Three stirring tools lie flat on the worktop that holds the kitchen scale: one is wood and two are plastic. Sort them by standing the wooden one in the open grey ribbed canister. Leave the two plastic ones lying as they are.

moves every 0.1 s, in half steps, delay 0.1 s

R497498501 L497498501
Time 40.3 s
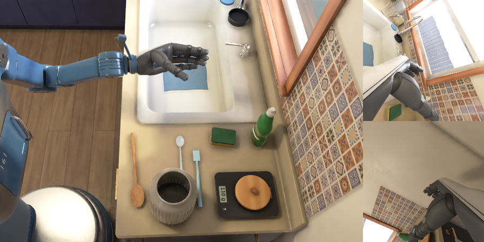C560 R553742260531489594595504469136t521485675i530648677m506649678r482650673l460647646e403792230 L521724435589489456455472415136t521515675i530352677m506351678r482350673l460353646e370793465

R497494501 L497494501
R497484501e504486501 L497484501e504488499
R497470501e504472501 L497472501e503474499
R497458501e504460501 L497458501e503460499
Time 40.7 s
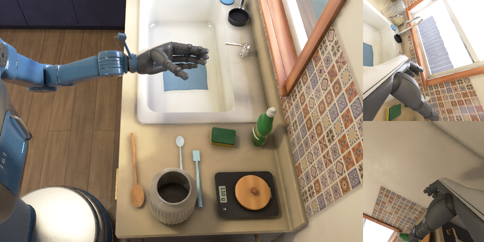C560 R553739260531488594595504469136t521485675i530648677m506649678r482650673l460647646e403789230 L521721436589488456455472415136t521515675i530352677m506351678r482350673l460353646e370790465

R496450501e505454498 L496450501e508456501
R498442499e508452496 L496442499e514454503
R498446499e507454498 L498448499e510456501
R497452501e506456502 L499454502e506456500
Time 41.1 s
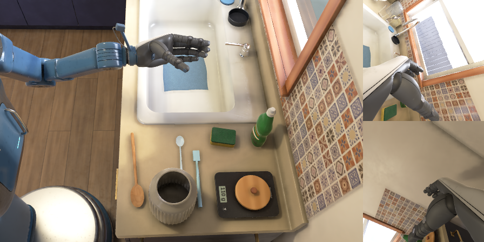C560 R553730260531489594595504469136t521485675i530648677m506649678r482650673l460647646e403782229 L521712435589488456455472415136t521515675i530352677m506351678r482350673l460353646e371784465

R497456501e504456501 L497458501e503456499
R497454501e504456501 L497456501e503456499
R497454501e506456502 L496454501e503456499
R497454501e506456502 L497454501e504456499
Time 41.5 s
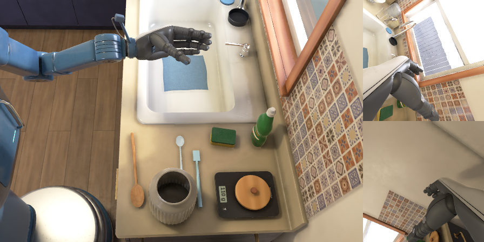C560 R553721260531489594595504469136t521485675i530648677m506649678r482650673l460647646e403773229 L521703435589489456455472415136t521515675i530352677m506351678r482350673l460353646e372774465

R498456499e504456501 L497456501e503458499
R498454499e504456501 L497456501e504456499
R497454501e504456501 L497456501e504456499
R496452501e506456502 L497454501e504456499
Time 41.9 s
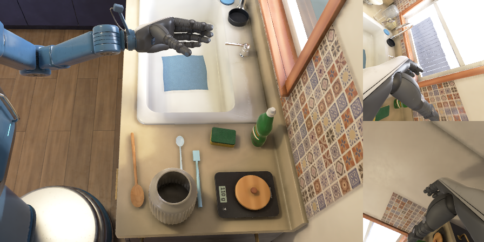C560 R553712260531489594595504469136t521485675i530648677m506649678r482650673l460647646e403764229 L521694435589489456455472415136t521515675i530352677m506351678r482350673l460353646e372765465

R496454501e504456501 L497456501e503458497
R497458501e503456503 L496460501e501458498
R497470501e502460507 L496468501e495460496
R497482501e504474508 L497480501e497474497
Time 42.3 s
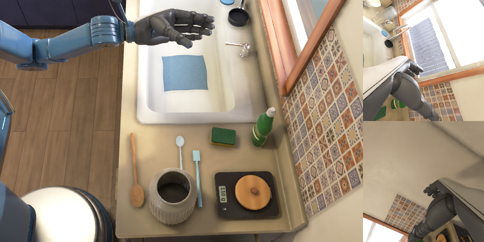C560 R553703260531489594595504469136t521485675i530648677m506649678r482650673l460647646e403755229 L521686435589489456455472415136t521515675i530352677m506351678r482350673l460353646e371756465

hold
hold
hold
hold
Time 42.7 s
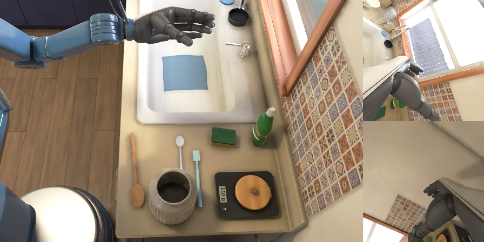C560 R553703260531489594595504469136t521485675i530648677m506649678r482650673l460647646e403752230 L521685436589489456455472415136t521515675i530352677m506351678r482350673l460353646e370753465

hold
Lm500501500
Li497500500m500521499r500512502l500502501
Li494500500m500558482r500553494l502528509
Li493500499m502577449r502588457l508572497
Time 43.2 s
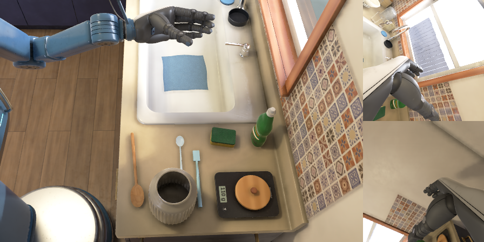C560 R553702260531489594595504469136t521485675i530648677m506649678r482650673l460647646e403752230 L521684436589489456455472415136t521515675i528352677m506365677r482358674l460355647e370753465

Li495500499m503560433r504574429l510587459
Lm503527449r502535437l506557434
Lr501505464l502519447
Lm500501494r501500488l500499476
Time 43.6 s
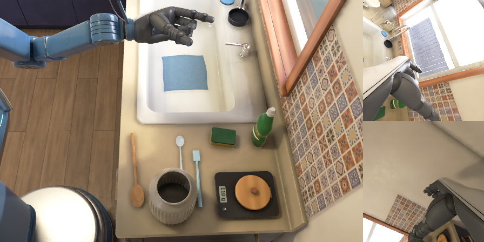C560 R553702260531489594595504469136t521485675i530648677m506649678r482650673l460647646e403752230 L521684436589489456455472415099t521516675i522352676m509438607r485443600l469446593e370753465

Lr500499495l501500496
Lm500500499r500500497l501500497
Ll501500498
L494500498t500497501i499510502l500499497
L489506494504504501500t500494501i499514502
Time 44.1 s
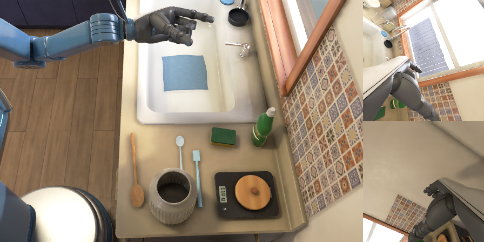C560 R553702260531489594595504469136t521485675i530648677m506649678r482650673l460647646e403752230 L521684436589489456455472415099t521516675i522352676m509438606r486443594l470446586e370753465

L483514488509508503500t500491501i500515501
L476522483516512508500t500490500i500511500
L470532481522516510500t499490500i500510500l501500500
L465540478526522511500t500490500i500510500e456438586
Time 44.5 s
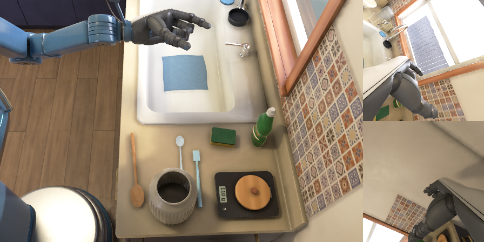C560 R553702260531489594595504469136t521485675i530648677m506649678r482650673l460647646e403752230 L518688433587494452452476416081t522506677i521369678m509438605r486443594l469445585e366750469

L464546475528524512500t500490500i500511500e454428592
L462548474527524513500t500489500i500511500e459422588
L462552474527524513500t500489500i500511495e466420581
L462554474530524512500t500489500i500511488e473418578
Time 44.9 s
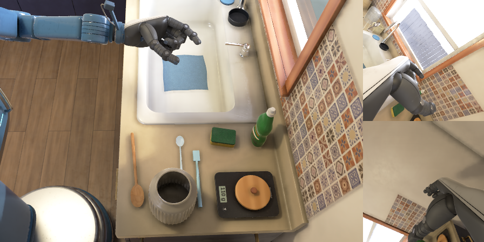C560 R553702260531489594595504469136t521485675i530648677m506649678r482650673l460647646e403752230 L511698427579511439441487421061t521493676i521383678m509438605r486443594l470445585e356737486

L463556473530524512500t500490499i501510483e482418572
L463558473529524514500t500490493i502508484e492418567
L463562473527522513500t500489485i501503491e500418561
L463564473527522513500t500492485i501503496e508422556
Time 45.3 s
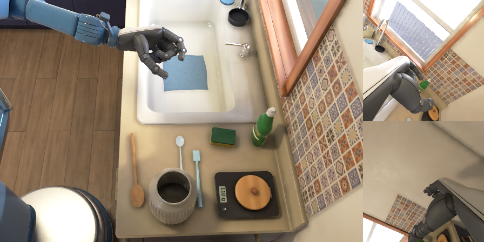C560 R553702260531489594595504469136t521485675i530648677m506649678r482650673l460647646e403752230 L503711421566531432429497430040t522479675i523398660m509438605r486443594l470445585e350722499

L463564473529524514500i501503499
L464566471529524514500t501495492
L462568468529524514500i500502500
L462570468527524513500t502496496
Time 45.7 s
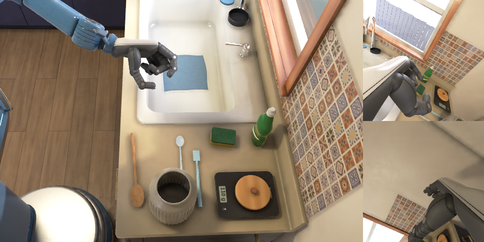C560 R553702260531489594595504469136t521485675i530648677m506649678r482650673l460647646e403752230 L494728414550553431418503443027t522469657i524402656m509438605r486443594l470445585e353705511

L462574468527524513500t501497498e540458526
L460578467527524513500t501497499
L460580467530524512500i500503499m500500499r500499499l500500499
L459584465530524512500i500501500m500500501r500499500
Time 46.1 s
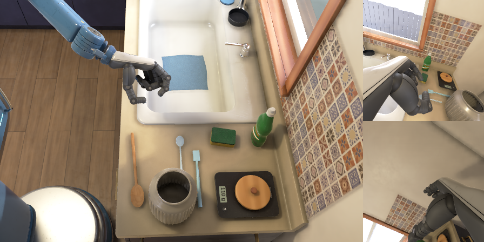C560 R553702260531489594595504469136t521485675i530648677m506649678r482650673l460647646e403752230 L487743408535568435410505456024t524465654i524402656m509438605r486443594l470445585e358701513

L462588464527522513500i500500501m500500501
L462590462525522513500m500500501r500500501l501500500
L464592462523520512500i500499500
L465594465522518510500e527550471
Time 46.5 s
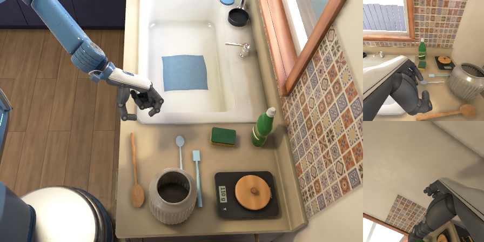C560 R553702260531489594595504469136t521485675i530648677m506649678r482650673l460647646e403752230 L477765401517583447403504474022t524464654i524403657m509438606r486443594l470445584e364709510

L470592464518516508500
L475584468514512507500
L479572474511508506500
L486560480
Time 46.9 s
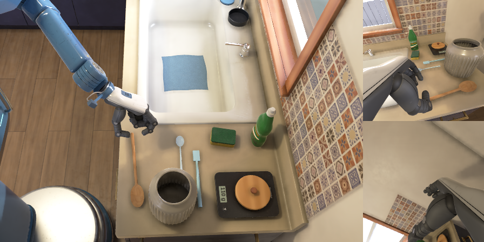C560 R553702260531489594595504469136t521485675i530648677m506649678r482650673l460647646e403752230 L472782395508589456401501484022t524464654i524402656m509438606r486443594l470445584e366717505

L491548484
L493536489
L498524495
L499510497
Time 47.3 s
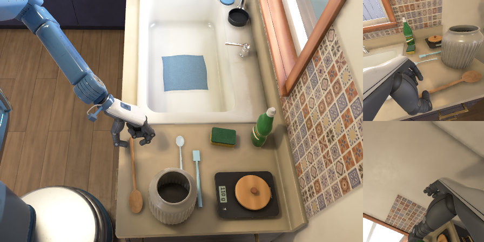C560 R553702260531489594595504469136t521485675i530648677m506649678r482650673l460647646e403752230 L470794392506590458401500485022t524464654i524402656m509438606r486443594l470445584e365724500

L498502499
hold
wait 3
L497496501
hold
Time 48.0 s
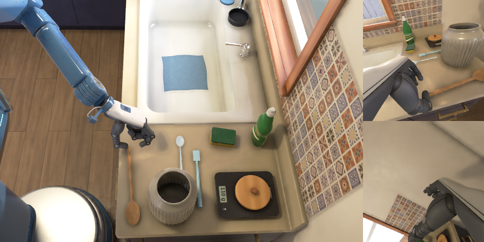C560 R553702260531489594595504469136t521485675i530648677m506649678r482650673l460647646e403752230 L470795391507590458401500485022t524464654i524402656m509438606r486443594l470445584e364725499

hold
hold
L492492487t500497500i500503500
L489486471500502500500t500495500i500505500
L483490452502504501500t500499500i500501500e514526477
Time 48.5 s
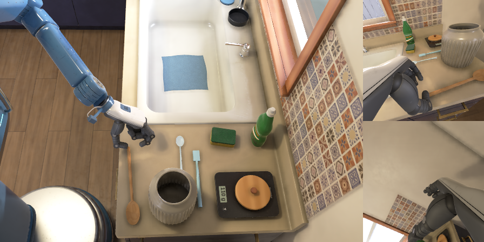C560 R553702260531489594595504469136t521485675i530648677m506649678r482650673l460647646e403752230 L470794391507590458401500485022t524464654i524403656m509438606r486443594l470445584e364725498

L481498445500504500500t501495499i501504498m500500498r500500498l500500499
L484508448500504500500t500501500i500502500m500500499r500501500l500500501
L488514462i500500501r500500501
L492510480t500496499i501505499m500500499r500500499l500500499
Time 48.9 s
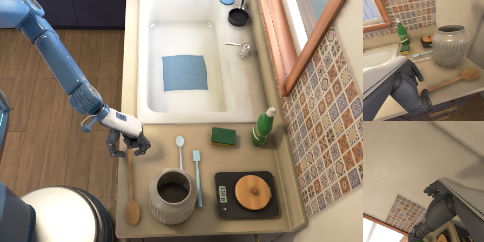C560 R553702260531489594595504469136t521485675i530648677m506649678r482650673l460647646e403752230 L466794381505591458401500488015t524459654i525407655m509438605r486443593l470445584e365731493

Lt500500501i500501500m500500501r500499500l501500500
Lt500498500i500503499l501500499
Lt500501501i499498501r500500501l500500501
hold
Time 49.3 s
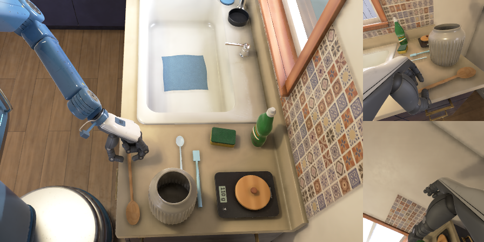C560 R553702260531489594595504469136t521485675i530648677m506649678r482650673l460647646e403752230 L466796378505591458401500488014t524459654i525409656m509439605r486443593l470445584e365733491

L498502499
L496508499
L497510497l501500500
L496510499
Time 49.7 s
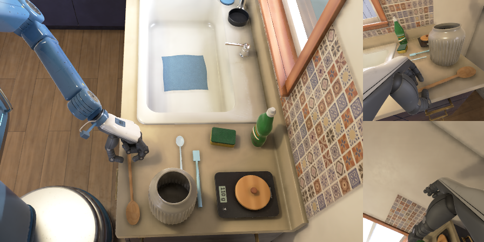C560 R553702260531489594595504469136t521485675i530648677m506649678r482650673l460647646e403752230 L466797378505591458401500488014t524459655i524408657m509438605r486443594l469445585e365734490

L498510499
L497512501
L498510499
L498510499
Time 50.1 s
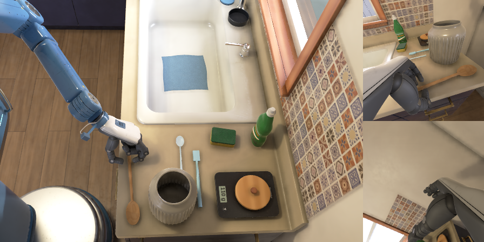C560 R553702260531489594595504469136t521485675i530648677m506649678r482650673l460647646e403752230 L465799378505591458401500488015t524459655i524408657m509438605r486443594l470445585e364735489

L498510499
L497510501
L497510501
L497510501
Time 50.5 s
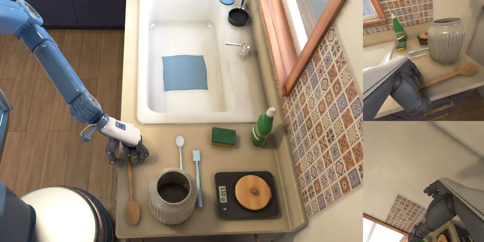C560 R553702260531489594595504469136t521485675i530648677m506649678r482650673l460647646e403752230 L466802377505591458401500488015t524459655i524408657m509438605r486443594l470445585e364735488

L497510501
L497510501
L497510501
L497498501
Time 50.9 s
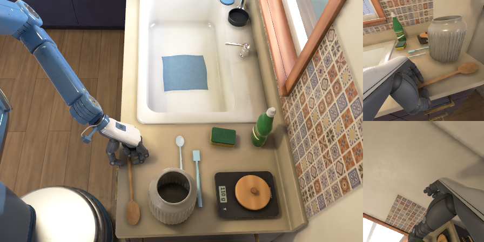C560 R553702260531489594595504469136t521485675i530648677m506649678r482650673l460647646e403752230 L466803377505591458401500488014t525459654i524408656m509438605r486443594l470445585e363736488

hold
hold
hold
hold
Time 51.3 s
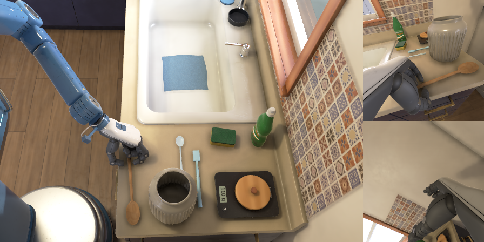C560 R553702260531489594595504469136t521485675i530648677m506649678r482650673l460647646e403752230 L466803377505591458401500488014t524459655i524408656m509438605r486443594l470445585e363736488

hold
L500500500t500497500i500503500
L502500501t500495500i501505500
L504500499
Li501505500
L502500501t500498500i500505500
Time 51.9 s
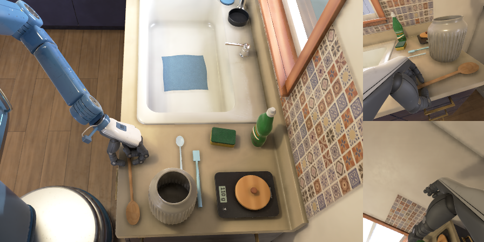C560 R553702260531489594595504469136t521485675i530648677m506649678r482650673l460647646e403752230 L466803377505591458401500488008t525455654i525412656m509438605r486443594l470445585e364736488

Li500505500
Lt499498500i500505500
Lt499497500i500505500
Lt499496500i500505500
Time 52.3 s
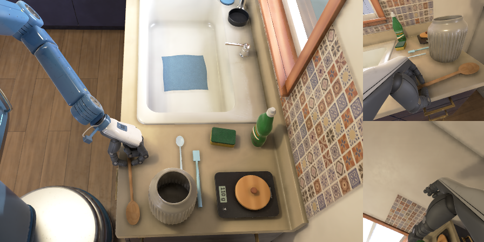C560 R553702260531489594595504469136t521485675i530648677m506649678r482650673l460647646e403752230 L467803377505591458401500488003t525453654i525417656m509439605r486443594l470445585e364736488

Lt500496500i501505500
Lt500496500i500502500
Lt500499499i500502498m500500499r500500499l500500499
L498496499t501496498i501505497m500500496r500500496l500500496
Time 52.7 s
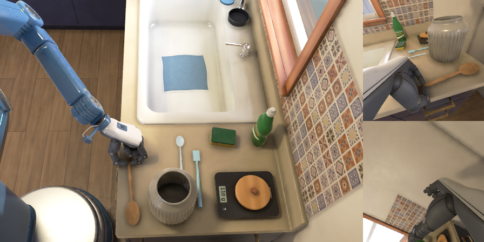C560 R553702260531489594595504469136t521485675i530648677m506649678r482650673l460647646e403752230 L467803377505591458401500488000t525449655i526421657m509439605r486443594l470445585e364736488

L500490500t501494497i502508496m500501495l501500496
L500480500501502498500t500496498i501504498m500500495r500500496l501499496
L502470501501504498500t500497499i500502499m500500495r500500496l501499496
L504458499504508495500m500500495r500500496
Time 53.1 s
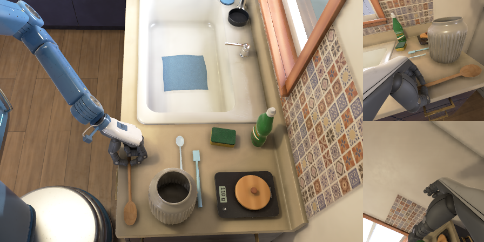C560 R553702260531489594595504469136t521485675i530648677m506649678r482650673l460647646e403752230 L467802377505591458401500489000t525449654i527423656m509439600r486443590l470444581e364736488

L511446499504510493500i500503499m500500496r500499496l501499497
L516436497506516489500m500500496r500499496l500499497
L522432497510522484500m500499497l500499497e550472528
L527430496513526481500m500499497r499499497l500499498
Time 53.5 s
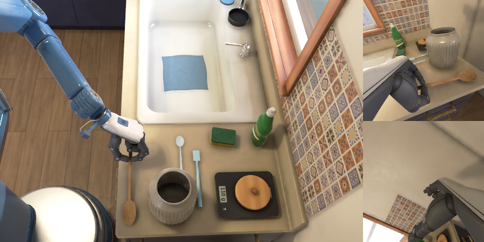C560 R553702260531489594595504469136t521485675i530648677m506649678r482650673l460647646e403752230 L469792377507592461400506496000t525449654i526422656m509439595r486443585l470443576e368733491

L529430495513528481500t501496498i501504498m500498498r499498498l500499498
L529430495513530481500t501495498i501505498m500499497r499498498l500499498
L528434493513532479500t501494498m500499498r500498498
L526436492512532479500t501493497i501506497r500498498
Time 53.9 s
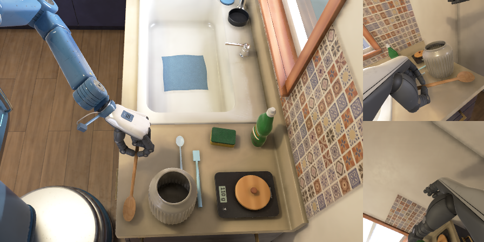C560 R553702260531489594595504469136t521485675i530648677m506649678r482650673l460647646e403752230 L476778376512594469403518517000t525449654i526422656m509437591r486441582l469441574e379727496

L526438492512530479500t501492496i501507496m500499499
L526438492512530479500
L524440491513530479500
L522440491513530481500l500499499
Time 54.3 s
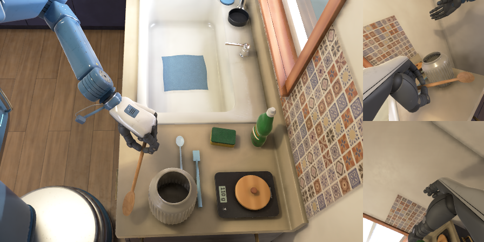C560 R553702260531489594595504469136t521485675i530648677m506649678r482650673l460647646e403752230 L482765375521595475413530540000t525449654i526422657m509436589r486439580l469441573e389720501

L522440491511530480500e551452517
L521440488512530479500e550452515
L519440487512530479500
L519438487513530479500
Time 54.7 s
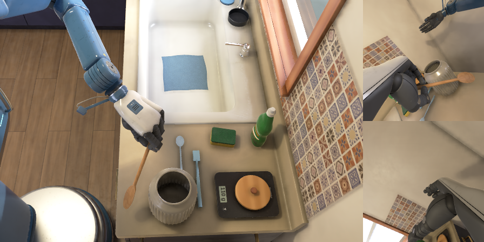C560 R553702260531489594595504469136t521485675i530648677m506649678r482650673l460647646e403752230 L488753373530593479429536560000t525449654i526422657m509436589r486439580l469440572e399711504

L519438487513530481500
L516436484513530481500
L516436484511530480500
L514434484512530479500
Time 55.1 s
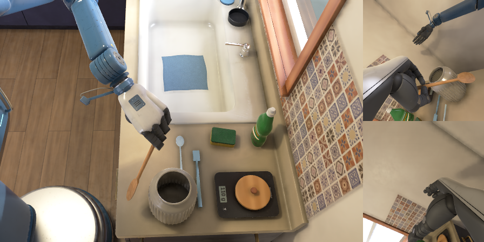C560 R553702260531489594595504469136t521485675i530648677m506649678r482650673l460647646e403752230 L492741370539590482449538577000t525449654i526422657m509436589r486439580l469440572e409701506

L512436483513530479500
L512434479513530481500
L512432477513530481500
L510432476513530481500
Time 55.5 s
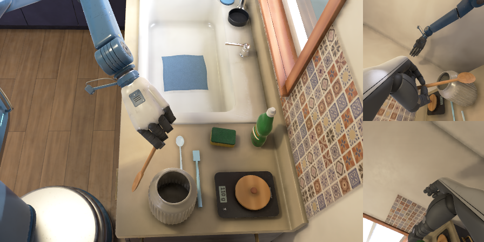C560 R553702260531489594595504469136t521485675i530648677m506649678r482650673l460647646e403752230 L496727366549585481473535590000t525449654i526422657m509436589r486439580l469440572e418691506

L509430474513530481500
L508430471513530481500
L507430467513530481500
L509432463513530479500e555446481
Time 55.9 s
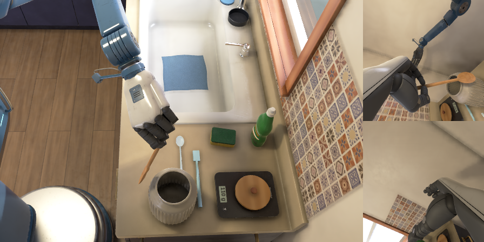C560 R553702260531489594595504469136t521485675i530648677m506649678r482650673l460647646e403752230 L499713360556580478498528596000t525449654i526422657m509436589r486439580l469440572e428680505

L508436458513530479500e557448475
L511444455513530481500
L516454455513530481500
L521470457513528481500
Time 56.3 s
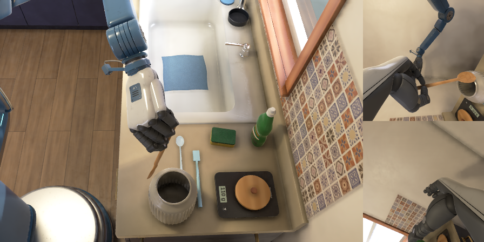C560 R553702260531489594595504469136t521485675i530648677m506649678r482650673l460647646e403752230 L503699350563573472525515596000t525449654i526422657m509436589r486439580l469440572e442668497

L526486460512524483500
L526500467509520486500
L525508477506516489500
L520510486503512492500
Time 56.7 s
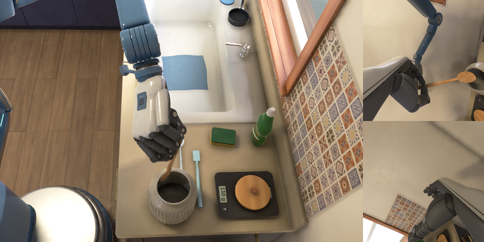C560 R553703260531489594595504469136t521485675i530648677m506649678r482650673l460647646e403752230 L509697342566568467542503591000t525449654i526422657m509436589r486439580l469440572e450666490

L513508494502508494500
L503504497
Lt501493497i501506497r500499499
Lt501496498i501504498
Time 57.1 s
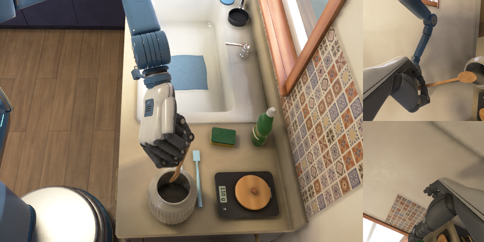C560 R553702260531489594595504469136t521485675i530648677m506649678r482650673l460647646e402752230 L512699340566566465546500589000t525449654i526422657m509436589r486439580l469440572e452666489

Li501503498r499500500l501501501
Lm500501501r500501501
hold
L497498503m500501502r500500501l501500501
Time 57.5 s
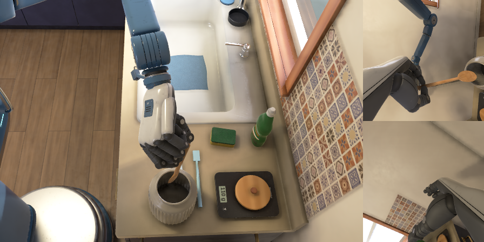C560 R553702260531489594595504469136t521485675i530648677m506649678r482650673l460647646e402752230 L511699340566566465546501589000t525449654i526422657m509436590r486439580l469441573e452666489

L496498505
hold
hold
hold
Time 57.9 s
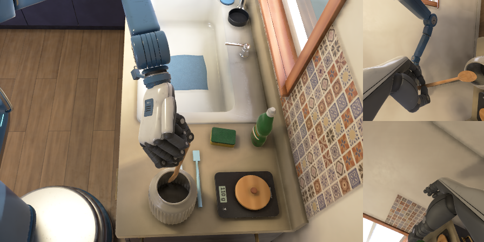C560 R553702260531489594595504469136t521485675i530648677m506649678r482650673l460647646e403752230 L511699340566566465546501589000t525449654i527422657m509437591r486439581l469441573e452666489

L498512499
L499528497
L499548496
L501562496i500503499e501528492
L501576496502500501500
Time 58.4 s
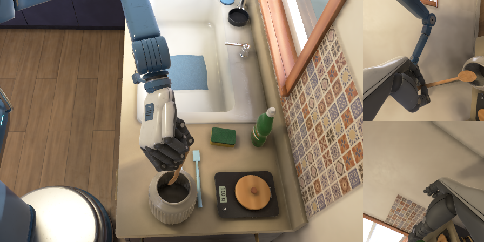C560 R553702260531489594595504469136t521485675i530648677m506649678r482650673l460647646e403752230 L512704339566566465546501589000t525449654i527422657m509437591r486439581l469441573e452669488

L504584495
L509584492502500505500t501495498i501505498m500499499r500500499
L516584491505500510500l500500499
L518582489506500513500t501494497i501506497m500499498
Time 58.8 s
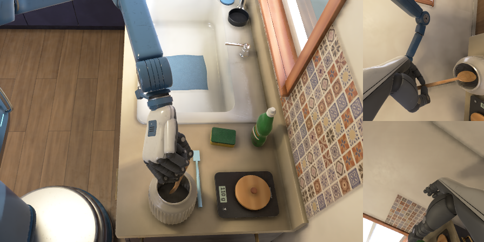C560 R553702260531489594595504469136t521485675i530648677m506649678r482650673l460647646e403752230 L513721338565568466546500589000t525449654i526422657m509437591r486439581l469441573e452677486

L518580489507500511500t501493497i501507497r500499499
L511570493506500508500t501492496i501507496e516520472
L505558498504500506500
L499540502r499500499
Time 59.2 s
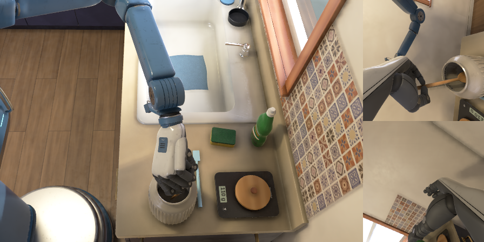C560 R553703260531489594595504469136t521485675i530648677m506649678r482650673l460647646e402752230 L517739336559575469546500589000t525449654i526422657m509436589r486439580l469441572e455683480

L494528504
L494512504t501493497
Lt501495498i501504498
Lt501497498i501503498
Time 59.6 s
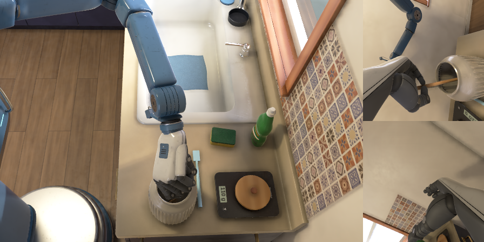C560 R553702260531489594595504469136t521485675i530648677m506649678r482650673l460647646e402752230 L517746336558575470546500589000t525449654i526422657m509436589r485439580l469441572e455685479

L497498501499500502500m500501501r500500501l501500501
hold
Lm500501502
hold
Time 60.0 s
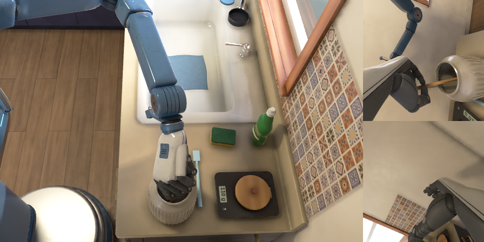C560 R553703260531489594595504469136t521485675i530648677m506649678r482650673l460647646e402752230 L517746336558576470546500589000t525449654i527422657m509437590r485439580l469441573e455685479

L497500501
L497506501
L497510501
L497508501
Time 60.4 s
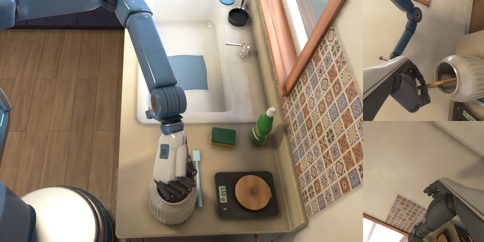C560 R553702260531489594595504469136t521485675i530648677m506649678r482650673l460647646e402752230 L517747336558576470546500589000t525449654i527422657m509437591r485439581l469441573e455686478

L497508503
L497496503t500496499
L497494503
Lm500500499
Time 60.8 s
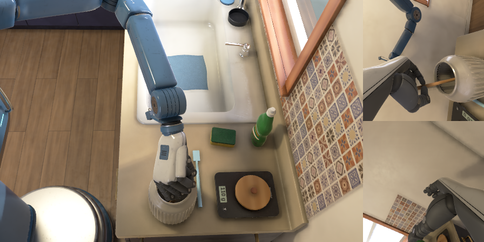C560 R553702260531489594595504469136t521485675i530648677m506649678r482650673l460647646e402752230 L517747336558576469546500589000t525449654i527422657m509437591r485439581l469441573e455686478

hold
hold
hold
L497496501t500498499i500502499
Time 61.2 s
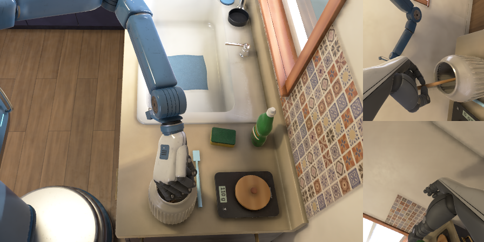C560 R553702260531489594595504469136t521485675i530648677m506649678r482650673l460647646e402752230 L517747336558576470546500589000t525449654i527422657m509437590r485439581l469441573e455686478

L497494501t500499500i500501500
Lt500501500i500499500
L497494503
L497494503t500502500i500498500
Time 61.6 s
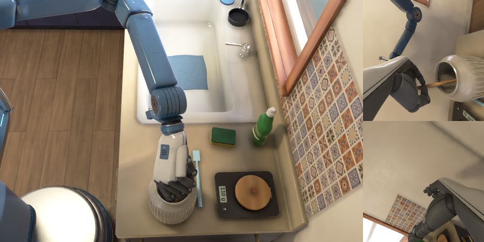C560 R553702260531489594595504469136t521485675i530648677m506649678r482650673l460647646e402752230 L517747336558576470546500589000t525449655i526422657m509437590r485439581l469441573e455686478

L495492502t500502500i500496500m500500502r500501502l500501502
L487488508t500505500i499493500m500501508r500503505l501503504
L476480515t500508500i499490500m500502510r500501504l500501503
L461466527t499510500i498489500m499501510r501504506l502503505
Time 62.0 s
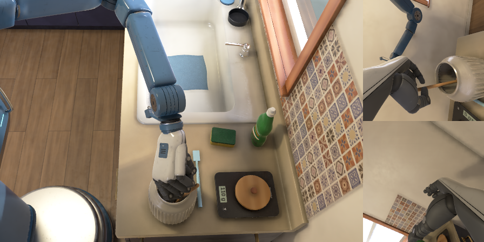C560 R553703260531489594595504469136t521485675i530648677m506649678r482650673l460647646e402752230 L516745336558576470546500589005t525453654i526416657m509438595r486441584l469443576e455685479

L452456536499500497500t499512502i498489500m499500507r501503505l502503504
L445446549498500495500t498511502i498489500r500503505l502502504
L445444555496500492500t497511508i498490504m500500502r500500503l500500503
L451444555496500492500t496506506i498492506m500500501r500500502l500500502
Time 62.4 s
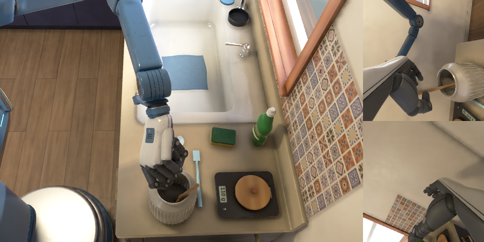C560 R553702260531489594595504469136t521485675i530648677m506649678r482650673l460647646e402752230 L505734346561573469546500589028t523469658i523400658m508438604r486444591l470446581e445680491

L461450552496500494500t498503503r500499502l500500502
L471460541t498500500r499499502l500499502
L480470529
L489484515t501500500m500500501r500499501
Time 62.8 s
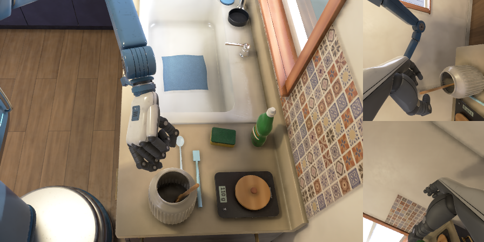C560 R553702260531489594595504469136t521485675i530648677m506649678r482650673l460647646e403752230 L500726354563570467546500589033t520472661i522395663m509439605r486443593l470445584e437677499

Lt502500500
hold
L498498499
hold
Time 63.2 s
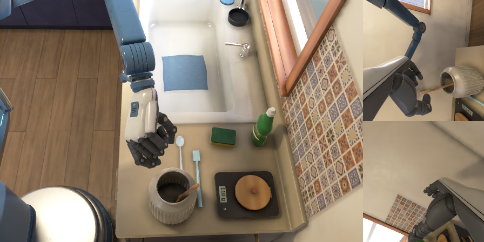C560 R553702260531489594595504469136t521485675i530648677m506649678r482650673l460647646e403752230 L499725355563571467546500589033t521471661i522395663m508439606r486443593l469445584e436675501

hold
hold
hold
hold
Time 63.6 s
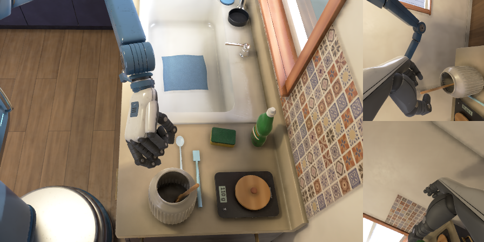C560 R553702260531489594595504469136t521485675i530648677m506649678r482650673l460647646e403752230 L499725355563571467546500589033t522471661i522395663m508439606r486443593l469445584e436675501

hold
hold
hold
hold
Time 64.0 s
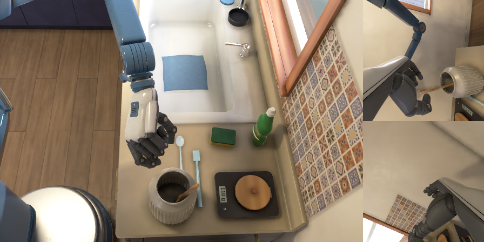C560 R553702260531489594595504469136t521485675i530648677m506649678r482650673l460647646e403752230 L499725355563571467546500589033t522471661i522395663m508439606r486443593l469445584e436675501

done
